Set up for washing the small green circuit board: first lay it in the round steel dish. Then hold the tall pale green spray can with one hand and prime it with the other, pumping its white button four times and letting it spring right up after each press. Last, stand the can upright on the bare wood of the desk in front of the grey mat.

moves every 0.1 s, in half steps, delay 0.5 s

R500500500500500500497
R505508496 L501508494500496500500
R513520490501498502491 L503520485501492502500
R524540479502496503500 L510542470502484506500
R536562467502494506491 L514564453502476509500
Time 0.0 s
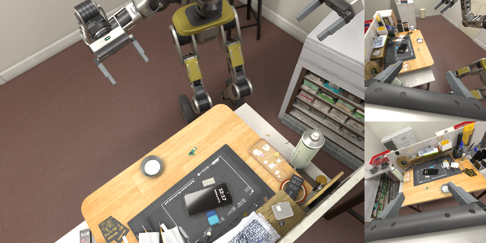C560 R439658385553554435420506440110e388688456 L572653410422553468476521595110e625670482

R546578462502492506500 L518578441502470509500
R551584458505490506491 L518584435503466510500
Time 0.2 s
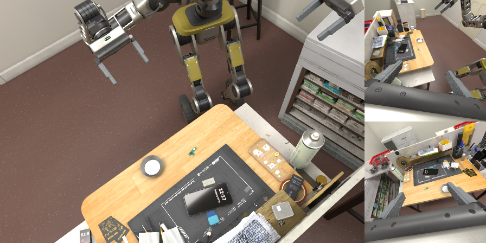C560 R439658385553554434420506440107e388688455 L572653410422553468476521595110e625670482

R550584456505490506500 L521586436503464510500
R550584456503490508491 L521588436505466509500
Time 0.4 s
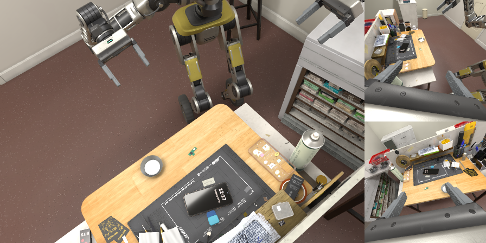C560 R441661383553555435420506440099e388688456 L572656408422553465472521594110e625670483

R551582458502492506500 L521584438505466509500
R547580459502492506500 L518582441502468509500
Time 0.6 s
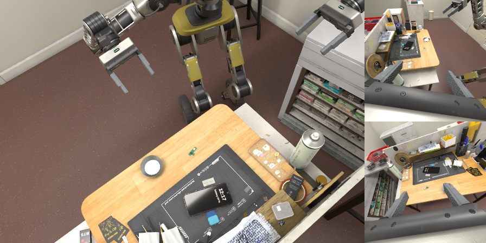C560 R445668380553557437422505438090e388689456 L574664402424550458462519591110e626674485

R545580460502492506492e515496461 L520580441502468509500
R544582459502492506500e539544452 L521582438503466510500
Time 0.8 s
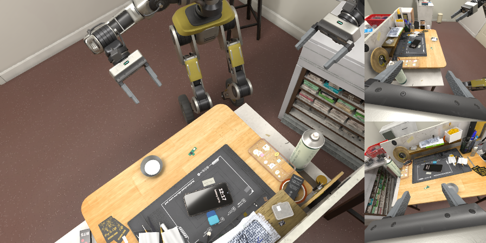C560 R451678375554559441424504435081e388688456 L576673395428548449450516585110e625678486

R548582458504492505493e552566452 L519586437503466510500
R548580460502494506500 L518588438502468509500
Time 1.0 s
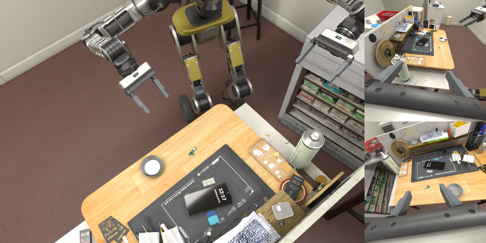C560 R456687370555561443426503432072e387685454 L578682388434547442440513579110e624682487

R543574464502494506496 L512586437503470508500
R535568470502494503500 L504582436502476506500
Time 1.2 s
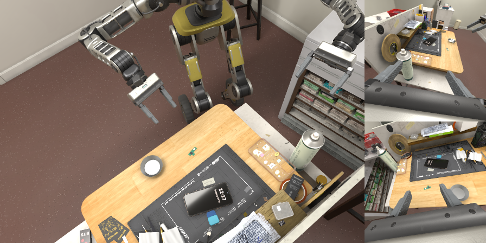C560 R461695366555563445428502430064e387681451 L580691382439545434431510571110e623686487

R529562475502496503500 L497568444501484504500e462520461
R526560478 L492546461
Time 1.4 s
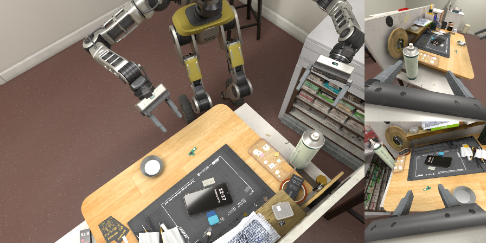C560 R466704362555565448430502428057e390685446 L583700375446544428422506562110e621690486

R523554480500498503500 L493524478
R516544485 L495510491
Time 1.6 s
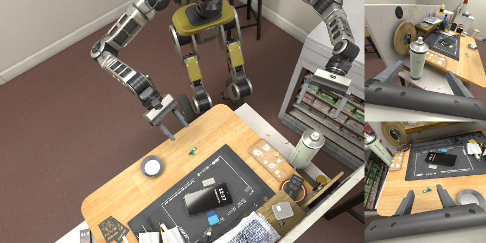C560 R471713358555567450432501426053e396692442 L584709369453543422415503553110e618694484

R509530493500500500497
hold
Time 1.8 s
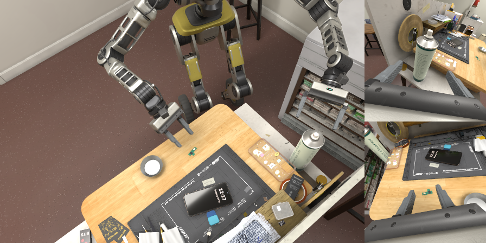C560 R475720355555568452434501425053e401696439 L584718362458542419411501546110e613697480

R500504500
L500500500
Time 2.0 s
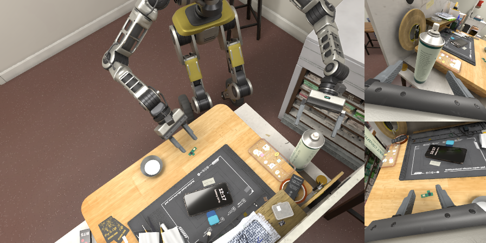C560 R478726352555569452434500425053e405700437 L584722358460542419410500544110e610698476

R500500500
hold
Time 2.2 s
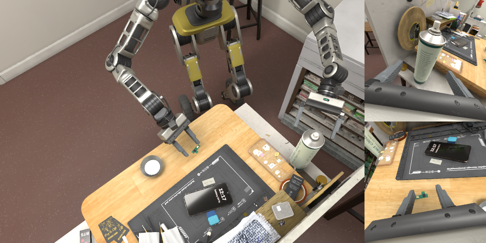C560 R479731351555569453435500424052e408702436 L583723358460542419410500544110e609699475

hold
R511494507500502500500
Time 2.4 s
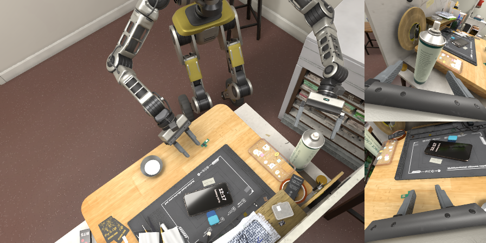C560 R479732351555569453435500424050e409703436 L583723358460542419410500544110e609699475

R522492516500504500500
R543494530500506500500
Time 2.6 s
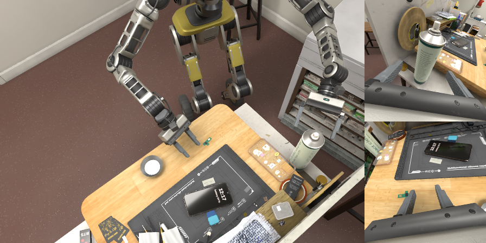C560 R479732351555569453435500424050e409703436 L583723358460542419410500544110e609699475

R555498538500510500500
R549504533500508500500
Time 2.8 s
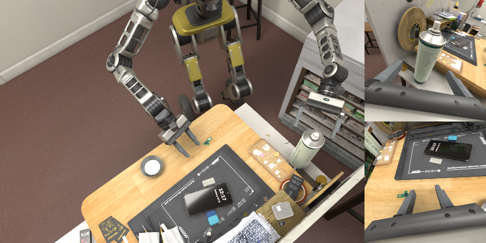C560 R479732351555569453435500424050e409703436 L583723358460542419410500544110e609699475

R532508521500506500500
R515506509
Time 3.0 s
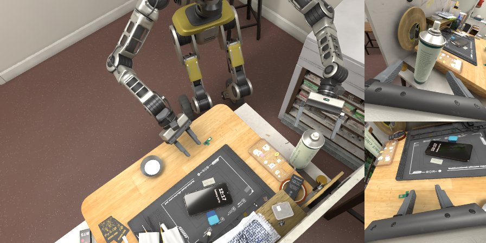C560 R482731352554569452434500425050e409703436 L583723358460542419410500544110e609699475

R505502504
hold
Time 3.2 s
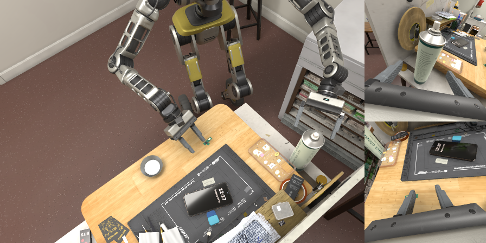C560 R486730355553569451432500427050e410704436 L583723358460542419410500544110e609699475

hold
R504508499500500500488
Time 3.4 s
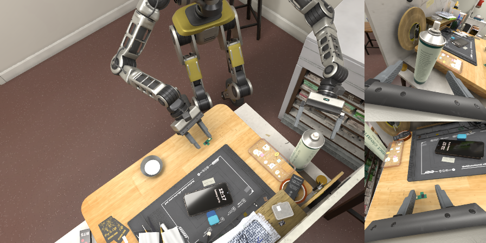C560 R490731358552569449430500429050e412706437 L583723358460542419410500544110e609699475

R509514498500502500477
R512520499
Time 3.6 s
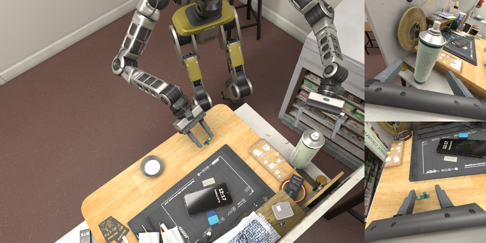C560 R492731359551569448429500430050e413707437 L583723358460542419410500544110e609699475

R510522500500502500500
R504522499500502500500
R502518499
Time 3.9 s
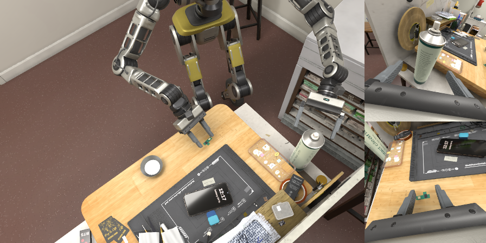C560 R492732359551569449429500429050e413707437 L583723358460542419410500544110e609699475

R502510499
hold
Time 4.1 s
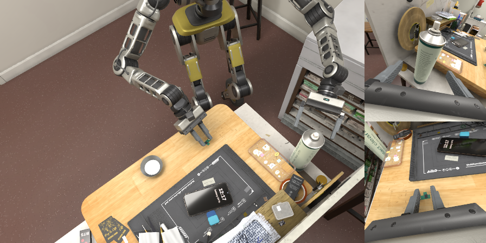C560 R493733359551569448429500430027e414708437 L583723358460542419410500544110e609699475

hold
R502506499500500500474
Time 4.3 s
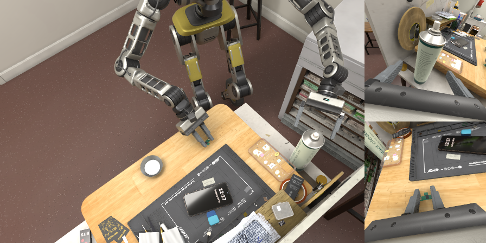C560 R494735359551569448428500430027e415709437 L583723358460542419410500544110e609699475

hold
hold
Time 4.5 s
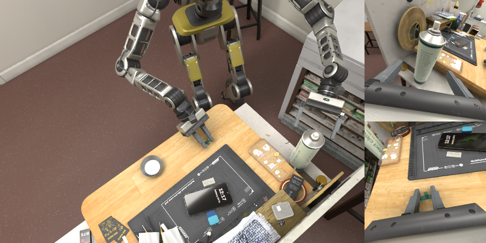C560 R494737359550569448428500431026e415710438 L583723358460542419410500544110e609699475

hold
hold
hold
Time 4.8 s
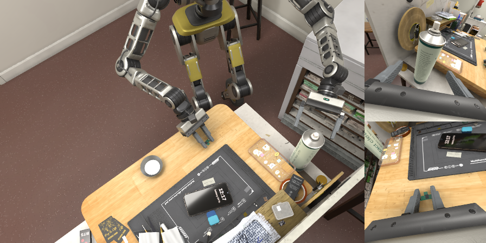C560 R494737359550569447428500431026e415710438 L583723358460542419410500544110e609699475

R498490501
R496470498
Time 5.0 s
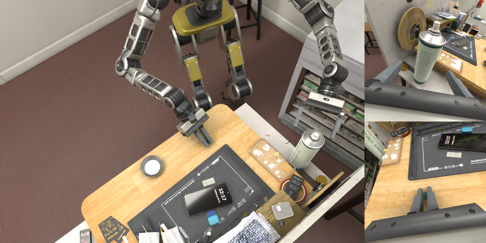C560 R494737359551568447428500431009e415710438 L583723358460542419410500544110e609699475

R481446489
R461442482500498500500
R431462470500496500500
R408488460500494500500
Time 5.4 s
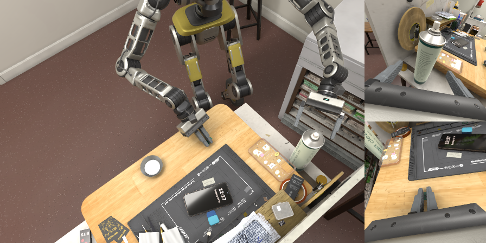C560 R494737359551568447428500431009e415710438 L583723358460542419410500544110e609699475

R397504456500494500500
R397508456500496500500e473478511
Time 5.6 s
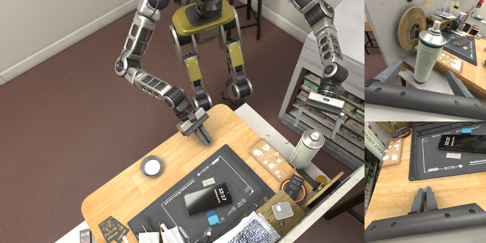C560 R494734359550568447428500431009e415709437 L583723358460542419410500544110e609699475

R397508456500496500500
R397510456500494500500
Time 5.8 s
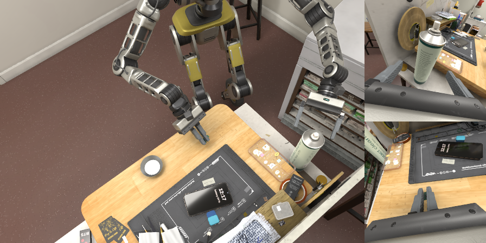C560 R490728357551569448428500430009e412706436 L583723358460542419410500544110e609699475

R399508454
R407506458498496501500
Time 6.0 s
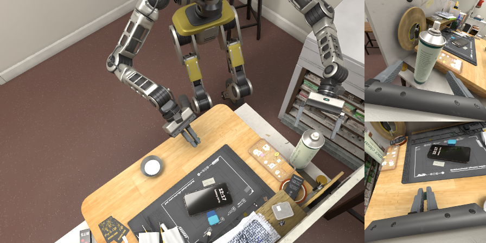C560 R480726353552569449430500429009e408702436 L583723358460542419410500544110e609699475

R428506469
R454504480500496500500
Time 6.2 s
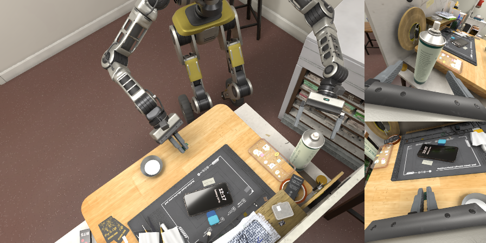C560 R469727348553569450431500428009e404699437 L583723358460542419410500544110e609699475

R479502489
hold
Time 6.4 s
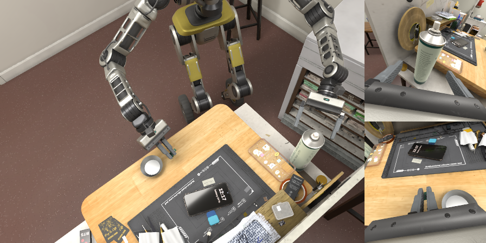C560 R456728342554568451433501426009e403696437 L583723358460542419410500544110e609699475

hold
hold
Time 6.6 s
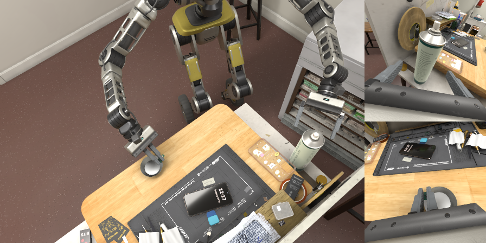C560 R448729339555568452434500425009e403696436 L583723358460542419410500544110e609699475

R497510500 L494500489
R494518499 L487500477
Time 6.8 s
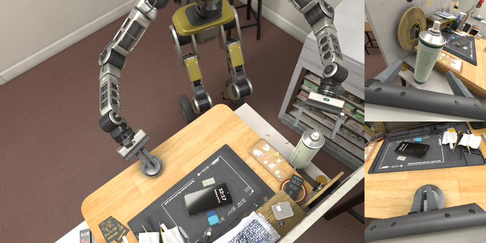C560 R443729336555568452435500424009e404695434 L583723358460542419410500544110e609699475

R497524500 L479502460
R497524500 L476504450
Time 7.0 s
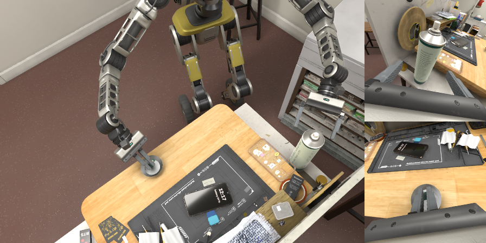C560 R442729336556568453435500424009e405695434 L583723358460542419410500544110e609699475

R497522500 L473504445
R500518500501500502510 L474502447500498500500
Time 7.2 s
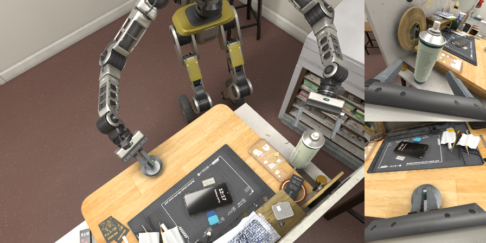C560 R442729336556568453435500424009e405695434 L583723358460542419410500544110e609699475

R500510500501500502508 L481502456
L487502470
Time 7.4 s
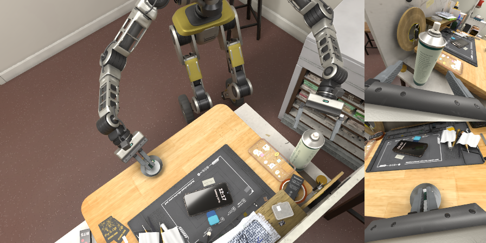C560 R441731336556568453435500424009e405696434 L582723356460542419410500545110e607699472

hold
L496500495
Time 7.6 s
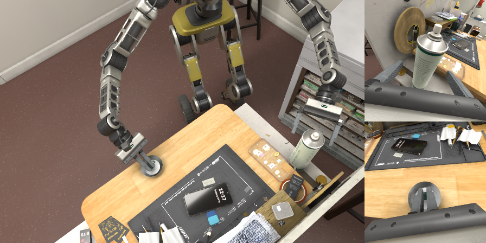C560 R441734336555568453435500424009e405696434 L580723350460542419411500545110e602698467

L502500499
hold
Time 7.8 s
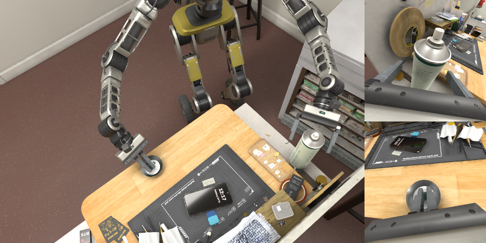C560 R441736336555569453435500424018e406697434 L577724345460542419410500544110e597696461

hold
hold
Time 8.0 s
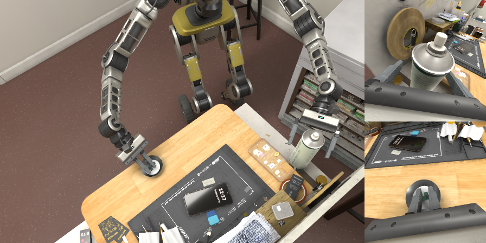C560 R441736336555569453435500424017e406697434 L575724341460542419410500544110e593695458

L500500500500500500460
L500500500500500500460
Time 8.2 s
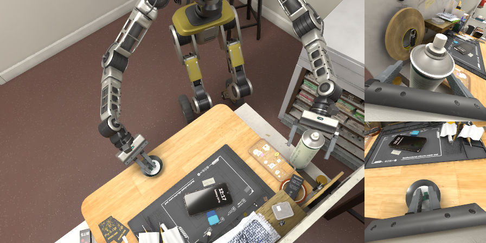C560 R441736336555569453435500424017e406697434 L575724341460542419410500544110e592694457

L500500500500500500460
L500500500500500500460
L501502502500500500490
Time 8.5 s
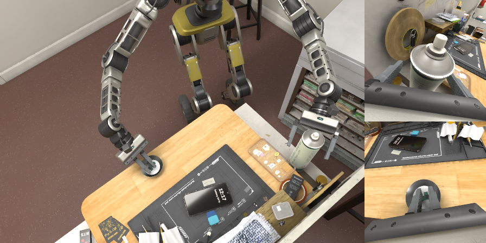C560 R441736336555569453435500424017e406697434 L575724340460542419410500544110e592694457

L500502500500500500490
R500492500 L502496499501500502490
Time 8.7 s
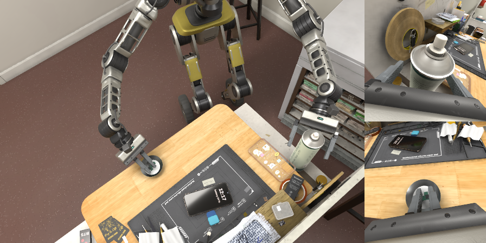C560 R441736336555569453435500424017e406697434 L575724340460542418410500544092e592694457

R502478499 L502488499
R507450502 L501468502500500500500
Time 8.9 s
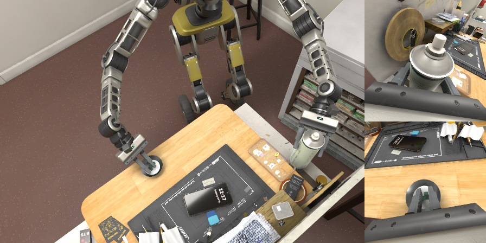C560 R441736336555569453435500424017e406697434 L575724340460542418410500544065e592694457

R515420509 L501440502
R530408520499498498497 L501420502
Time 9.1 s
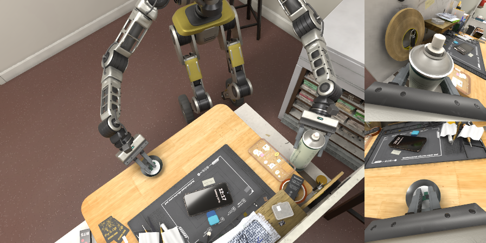C560 R441736336555569453435500424017e406697434 L575724341460542418410500544065e592694457

R551414534500494500497e482480506 L501406502
R566422543500492500497 L494404505500502500500
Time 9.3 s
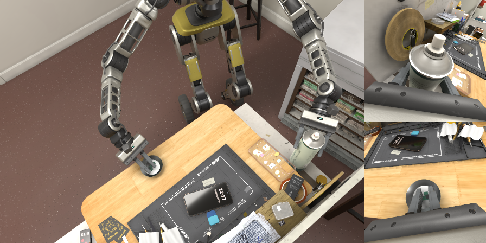C560 R441736336555569453435500424017e406697434 L575724340460542419410500544065e592694457

R573426545500492500500 L483410511500506500500e526460500
R574428546500492500500 L463426521498512501500
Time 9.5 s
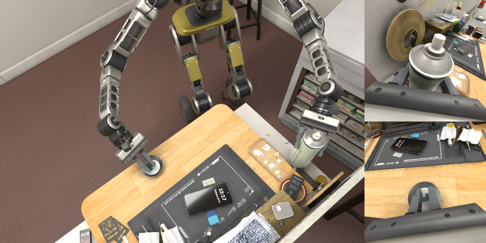C560 R442731336555569453435500424017e405695434 L575721341460542419410500544065e594694457

R574428546500492500500 L440448531498518501500
R574430546502492499497 L422472540500522500500
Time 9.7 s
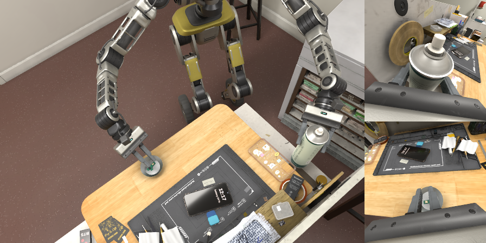C560 R444721338555569453435500424015e402692434 L575714341460542419410500544065e596691458

R575430545502490499500 L413488545500526500500
R575430545500490500500 L409498545498526501500
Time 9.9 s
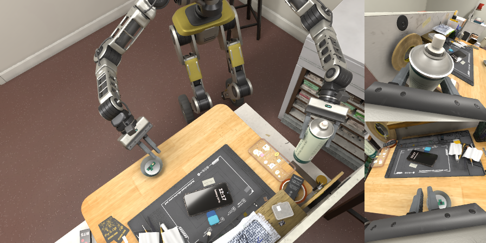C560 R451713342556569454437500422012e400690435 L575703341460543419410500544065e599687458

R574428546500492500500 L409498545498528501500
R574428546500492500500 L407498547500528500500
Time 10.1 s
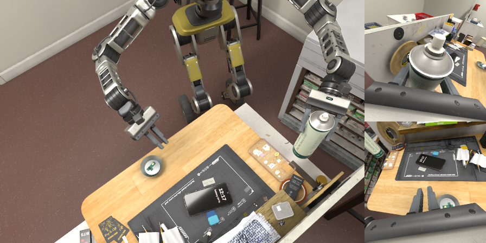C560 R459705347557569456439500420012e400688434 L571695343457542421412500548065e602683458

R574428546499492498500 L407496547500528500500e491502495
R574430546500492500503 L408500548500526500500
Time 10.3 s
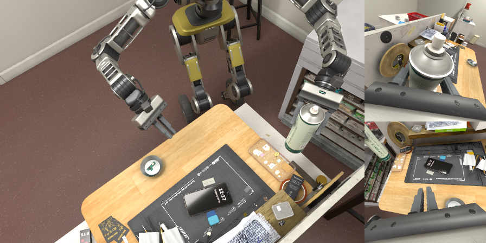C560 R467697352559569458442500419009e401687433 L563692347451543424416500555065e602684459

R574430546500492500503 L410498547500526500500
R577430544500492500488 L416498545500526500500
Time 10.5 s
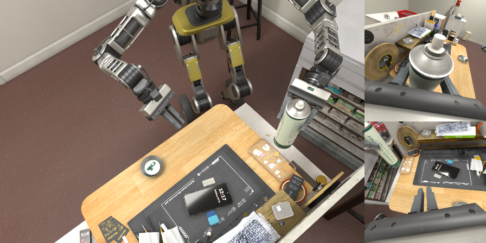C560 R475690357560569460445500417009e403686429 L554692352443542429422500562065e602685459

R580434542502492499500 L427498539500522500500
R589448530502492499500 L443498531498518501500
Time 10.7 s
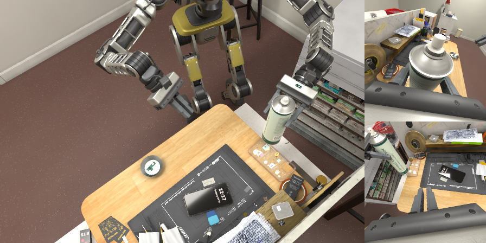C560 R483682362561569462447500415009e407684425 L544692357436542435429500570065e601687459

R594468513500494500500 L463498521500512500500
R584488498500496500500 L481498512500506500500
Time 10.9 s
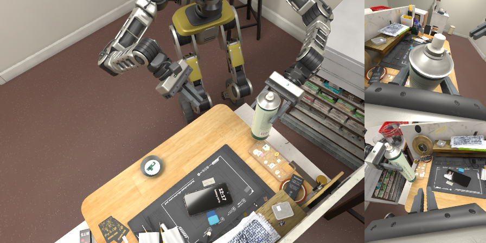C560 R491675367562569463449500414012e412682420 L534692362430542442436500577065e600687458

R558504490 L494496505
R531508488
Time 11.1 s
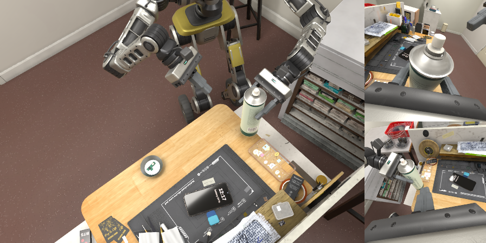C560 R499667371563569465452500413000e418679415 L525692367425542449444500583065e597688457

hold
R502500499 L502498499
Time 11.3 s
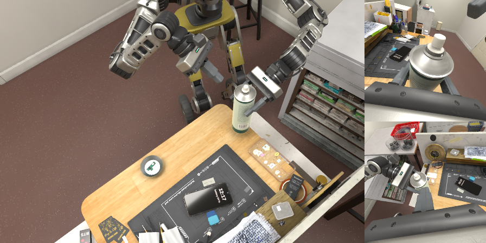C560 R508661375564569467454500411000e426675410 L518692370422542454449500586065e595689456

hold
hold
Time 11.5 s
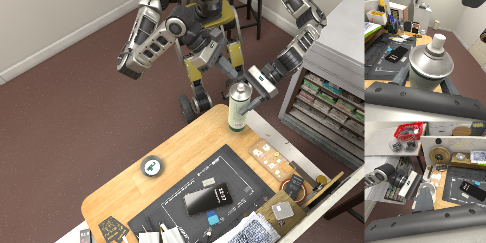C560 R518660375564570468455500410000e434673407 L516692372421542456452500588065e594689455

R502512499
R502524499
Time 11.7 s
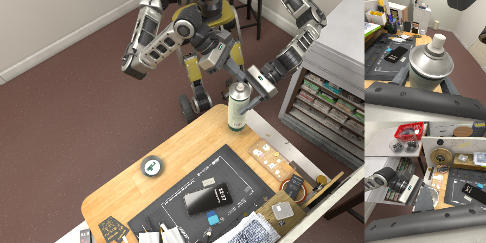C560 R522661374564570468456500410000e437673406 L515692372421542456452500588065e594689455

R500536497e493528508
R499540498e490534510
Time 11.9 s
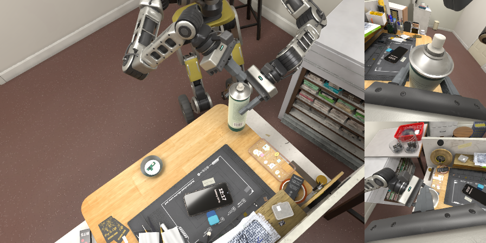C560 R522661374565570468456500410000e437673406 L516692372421542456452500588065e594689455

R501540502
R500536500
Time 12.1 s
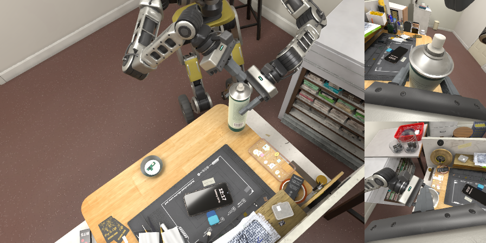C560 R522661374565569468456500410000e437673406 L516692371421542456452500588065e594689455

R501514502
R500492503
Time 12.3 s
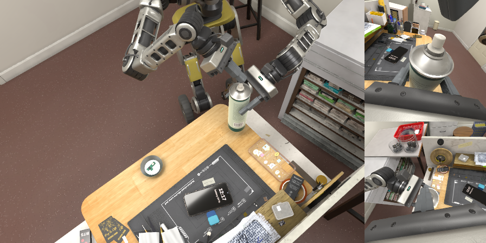C560 R522663373565569468456500410000e437675407 L516692372421542456452500588065e594689455

R501478502
R501478502
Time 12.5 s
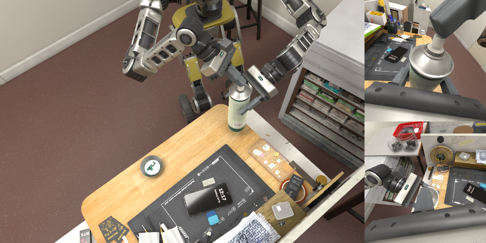C560 R522667373565569468456500410000e436678408 L516692372421543456452500588065e594689455

R501500502
R500526500
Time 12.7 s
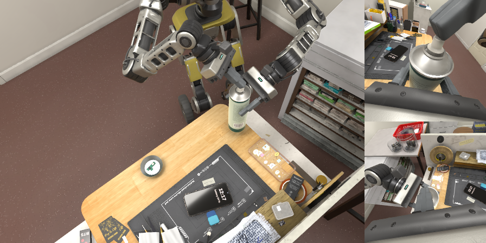C560 R522669373566568467456500410000e435680408 L516694372421543457452500588065e594689456

R500538500
R498538501
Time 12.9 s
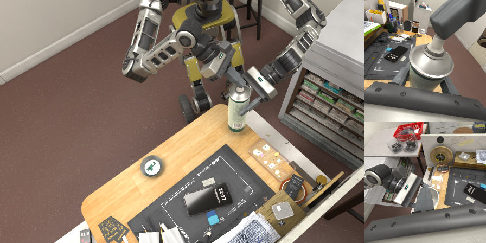C560 R522667373565568467455500410000e436678408 L515693371421542456452500588065e594689455

R500516503
R498492501
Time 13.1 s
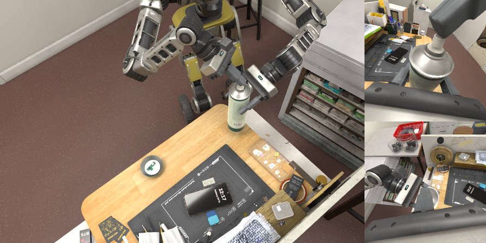C560 R522665373565569468456500410000e437677407 L515691371420542456452501588065e594689455

R501478502
R503478500
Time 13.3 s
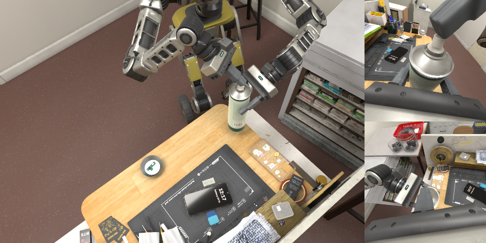C560 R522667373565569468456500410000e436678408 L516692372421543456452500588065e594689455

R502502499
R500526500
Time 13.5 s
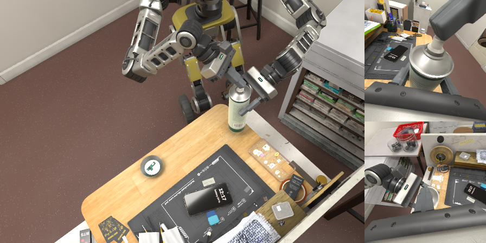C560 R522669373566568467456500410000e435679408 L516694372421543457452500588065e594689456

R498538501
R498536501
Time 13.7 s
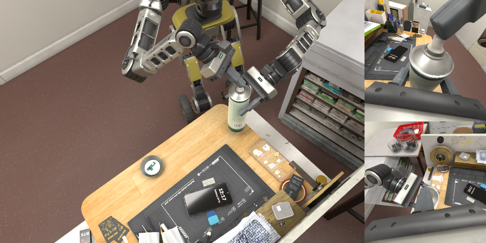C560 R522667373565568467456500410000e435678408 L515693371421542456452500588065e594689455

R500514500
R501492502
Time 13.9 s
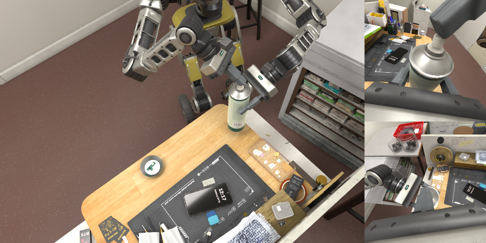C560 R522665373565569468456500410000e437676407 L515691371420542456452501588065e594689455

R501480502
R501478502
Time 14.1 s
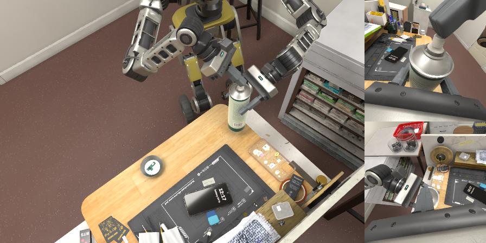C560 R522667373565569468456500410000e436678408 L516692372421543456452500588065e594689455

R500500500
R500526500
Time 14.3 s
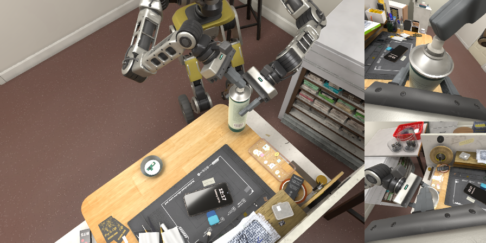C560 R522669373566568467456500410000e435679408 L516694372421543457452500588065e594689456

R498540501
R498536501
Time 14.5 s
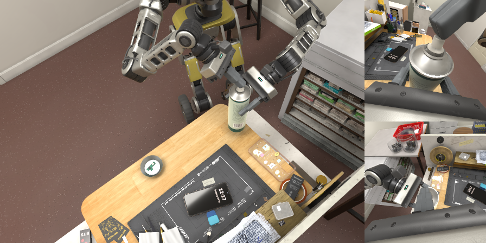C560 R522667373565568468456500410000e435678408 L515693371421542456452500588065e594689455

R500510503
R501484502
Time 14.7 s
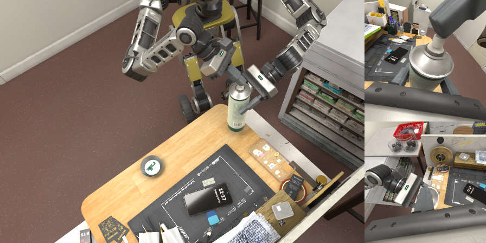C560 R522665373565569468456500410000e437676407 L515691371420542456452501588065e594689455

R501470502
R500466500
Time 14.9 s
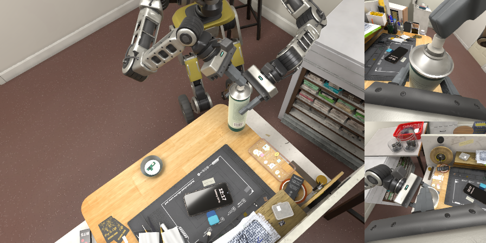C560 R522667373565569468456500410000e436677408 L516692372421543456452500588065e594689455

R500474500
hold
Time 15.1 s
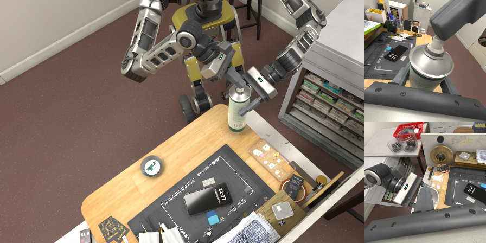C560 R522669373566568467456500410000e435679408 L516694372421543457452500588065e594689456

hold
R500498500
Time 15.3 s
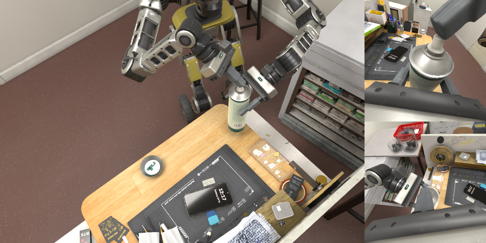C560 R522667373565569468456500410000e435677408 L515692371421542456452500588065e594689455

R498496501 L498500501
R489488506 L486500498
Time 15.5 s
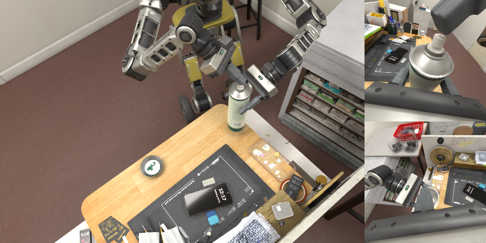C560 R522663373565569468456500410000e437675407 L515691371421542456452501588065e594689455

R477480513500500500533 L468498494
R454470523e474494505 L443498488
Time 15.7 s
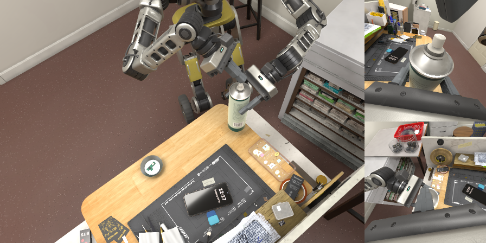C560 R522662373565569468456500410000e437674407 L515691371421542456452500588065e594689455

R433464534500500500540e457492510 L422500484
R417470539500500500540e445496517 L405500482
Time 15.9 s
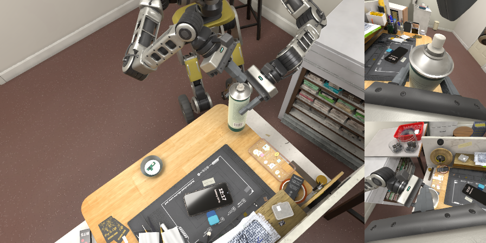C560 R522662373565569468456500410000e437674407 L515692371421542456452500588065e594689455

R418482541500500500540e437500523 L403498482
R437492533500498500537e449502522 L410502481
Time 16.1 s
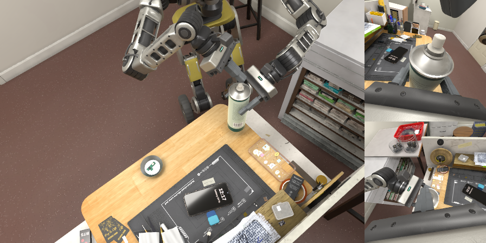C560 R522661374565569468456500410000e437674407 L515692371421542456452500588065e594689455

R460494521 L422512484
R482498509 L451524490
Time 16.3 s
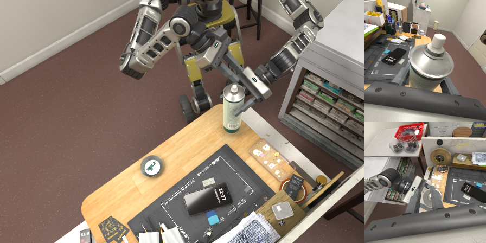C560 R517658376565569468456500410033e434673407 L509692370421542456452500588065e590688453

L480538497
L499536498
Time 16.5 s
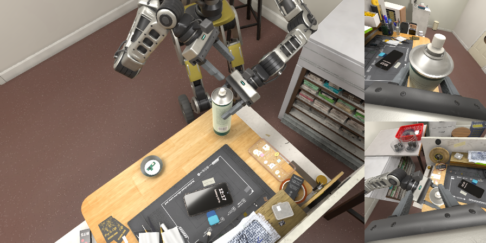C560 R508654380565569468455500410073e428672409 L499692368421542456452500588065e583687449

L500524500
hold
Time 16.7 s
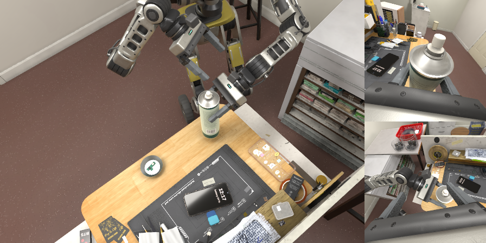C560 R501653384565569468456500410110e422672411 L489693366421542456452500588065e575686446

L501504502
R500500500
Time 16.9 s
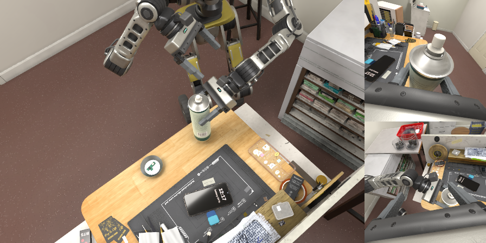C560 R499653385565569468456500410110e420673412 L483695365421542456452500588065e570686445

hold
L500498500500500500500
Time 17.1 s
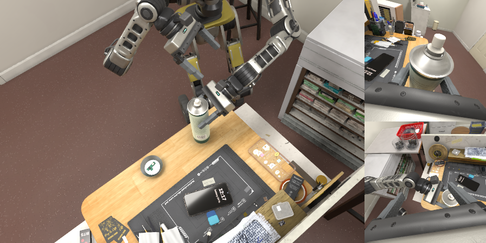C560 R499653385565569468456500410110e420673412 L482700365421542456452500588065e569689446

hold
hold
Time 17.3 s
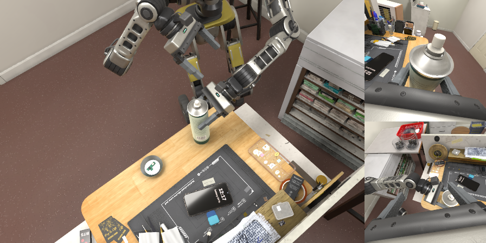C560 R499653385565569468456500410110e420673412 L482700365421542456452501588065e568689446

hold
hold
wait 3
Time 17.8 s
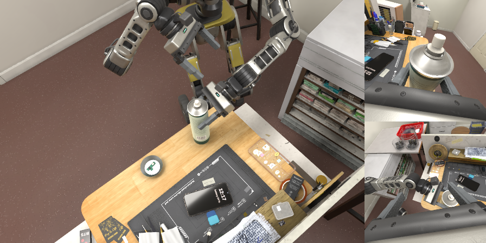C560 R499653385565569468456500410110e420673412 L482700365421542456452501588065e569689446

L500498500500500500540
L500500500500500500540
L500502500500500500527
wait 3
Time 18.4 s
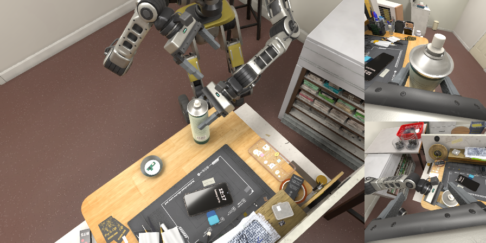C560 R499653385565569468456500410110e420673412 L482700365421542456452501588068e569689446

hold
L509500505
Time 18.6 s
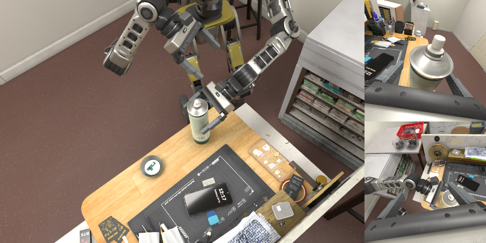C560 R499653385565569468456500410110e420673412 L482700365421542456452501588105e569689446

L524500512
L547494524
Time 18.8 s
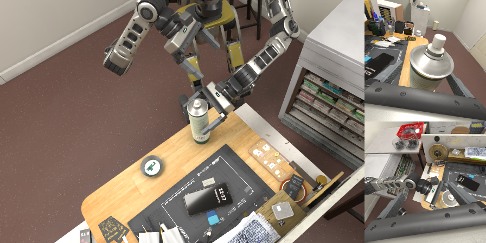C560 R499653385565569468456500410110e420673412 L482700365421542456452501588110e569689446

L571484539
L584474546
L585468548
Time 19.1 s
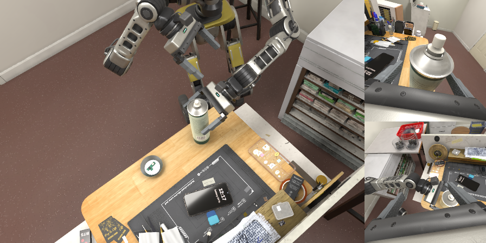C560 R499653385565569468456500410110e420673412 L482700365421542456452501588110e569689446

L571470539e569494530
L548478526
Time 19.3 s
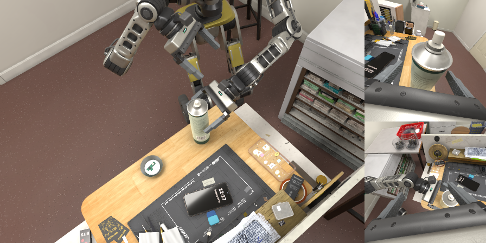C560 R499653385565569469456500410110e420673412 L487700367421542456452501587110e574690448

L525486513
L509494505
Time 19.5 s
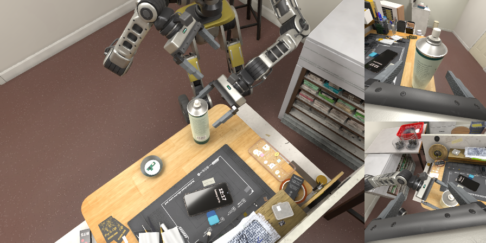C560 R499653385565569469456500410110e420673412 L494698371421542455451501587110e579691449

hold
hold
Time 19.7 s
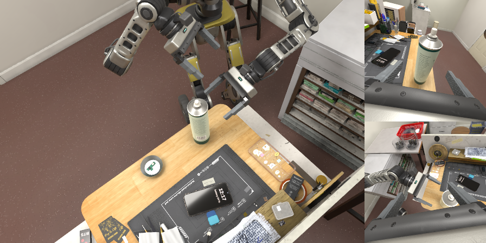C560 R499653385565569469456500410110e420673412 L503694376421542455451501587110e588692453

hold
hold
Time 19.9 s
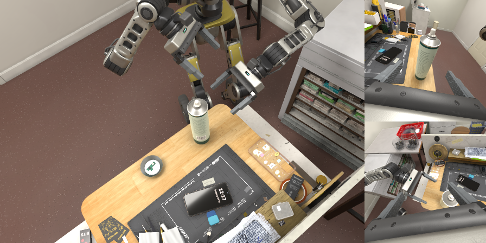C560 R499653385565569469456500410110e420673412 L507692378421542456451501587110e593691456

hold
hold
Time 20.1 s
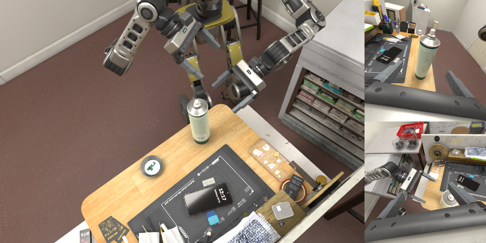C560 R499653385565569468456500410110e420673412 L508692379421542456452501588110e595691456

hold
hold
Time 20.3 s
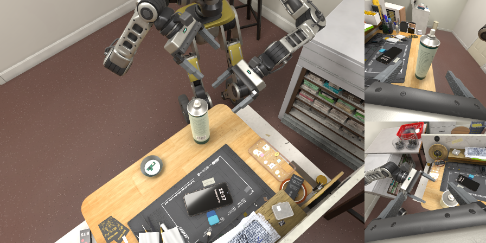C560 R499653385565569468456500410110e420673412 L508692379421542456452501588110e595691456

hold
hold
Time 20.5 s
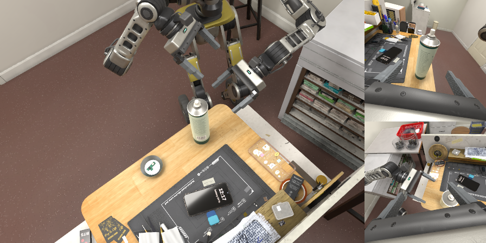C560 R499653385565569468456500410110e420673412 L508692379421542456452501588110e594691456

hold
hold
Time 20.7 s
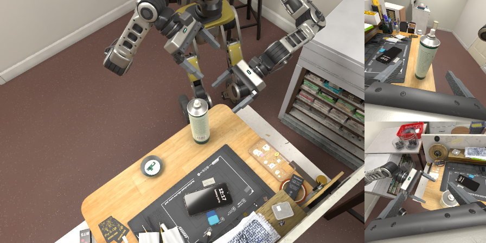C560 R499653385565569468456500410110e420673412 L507692379421542456452501588110e594691456

done
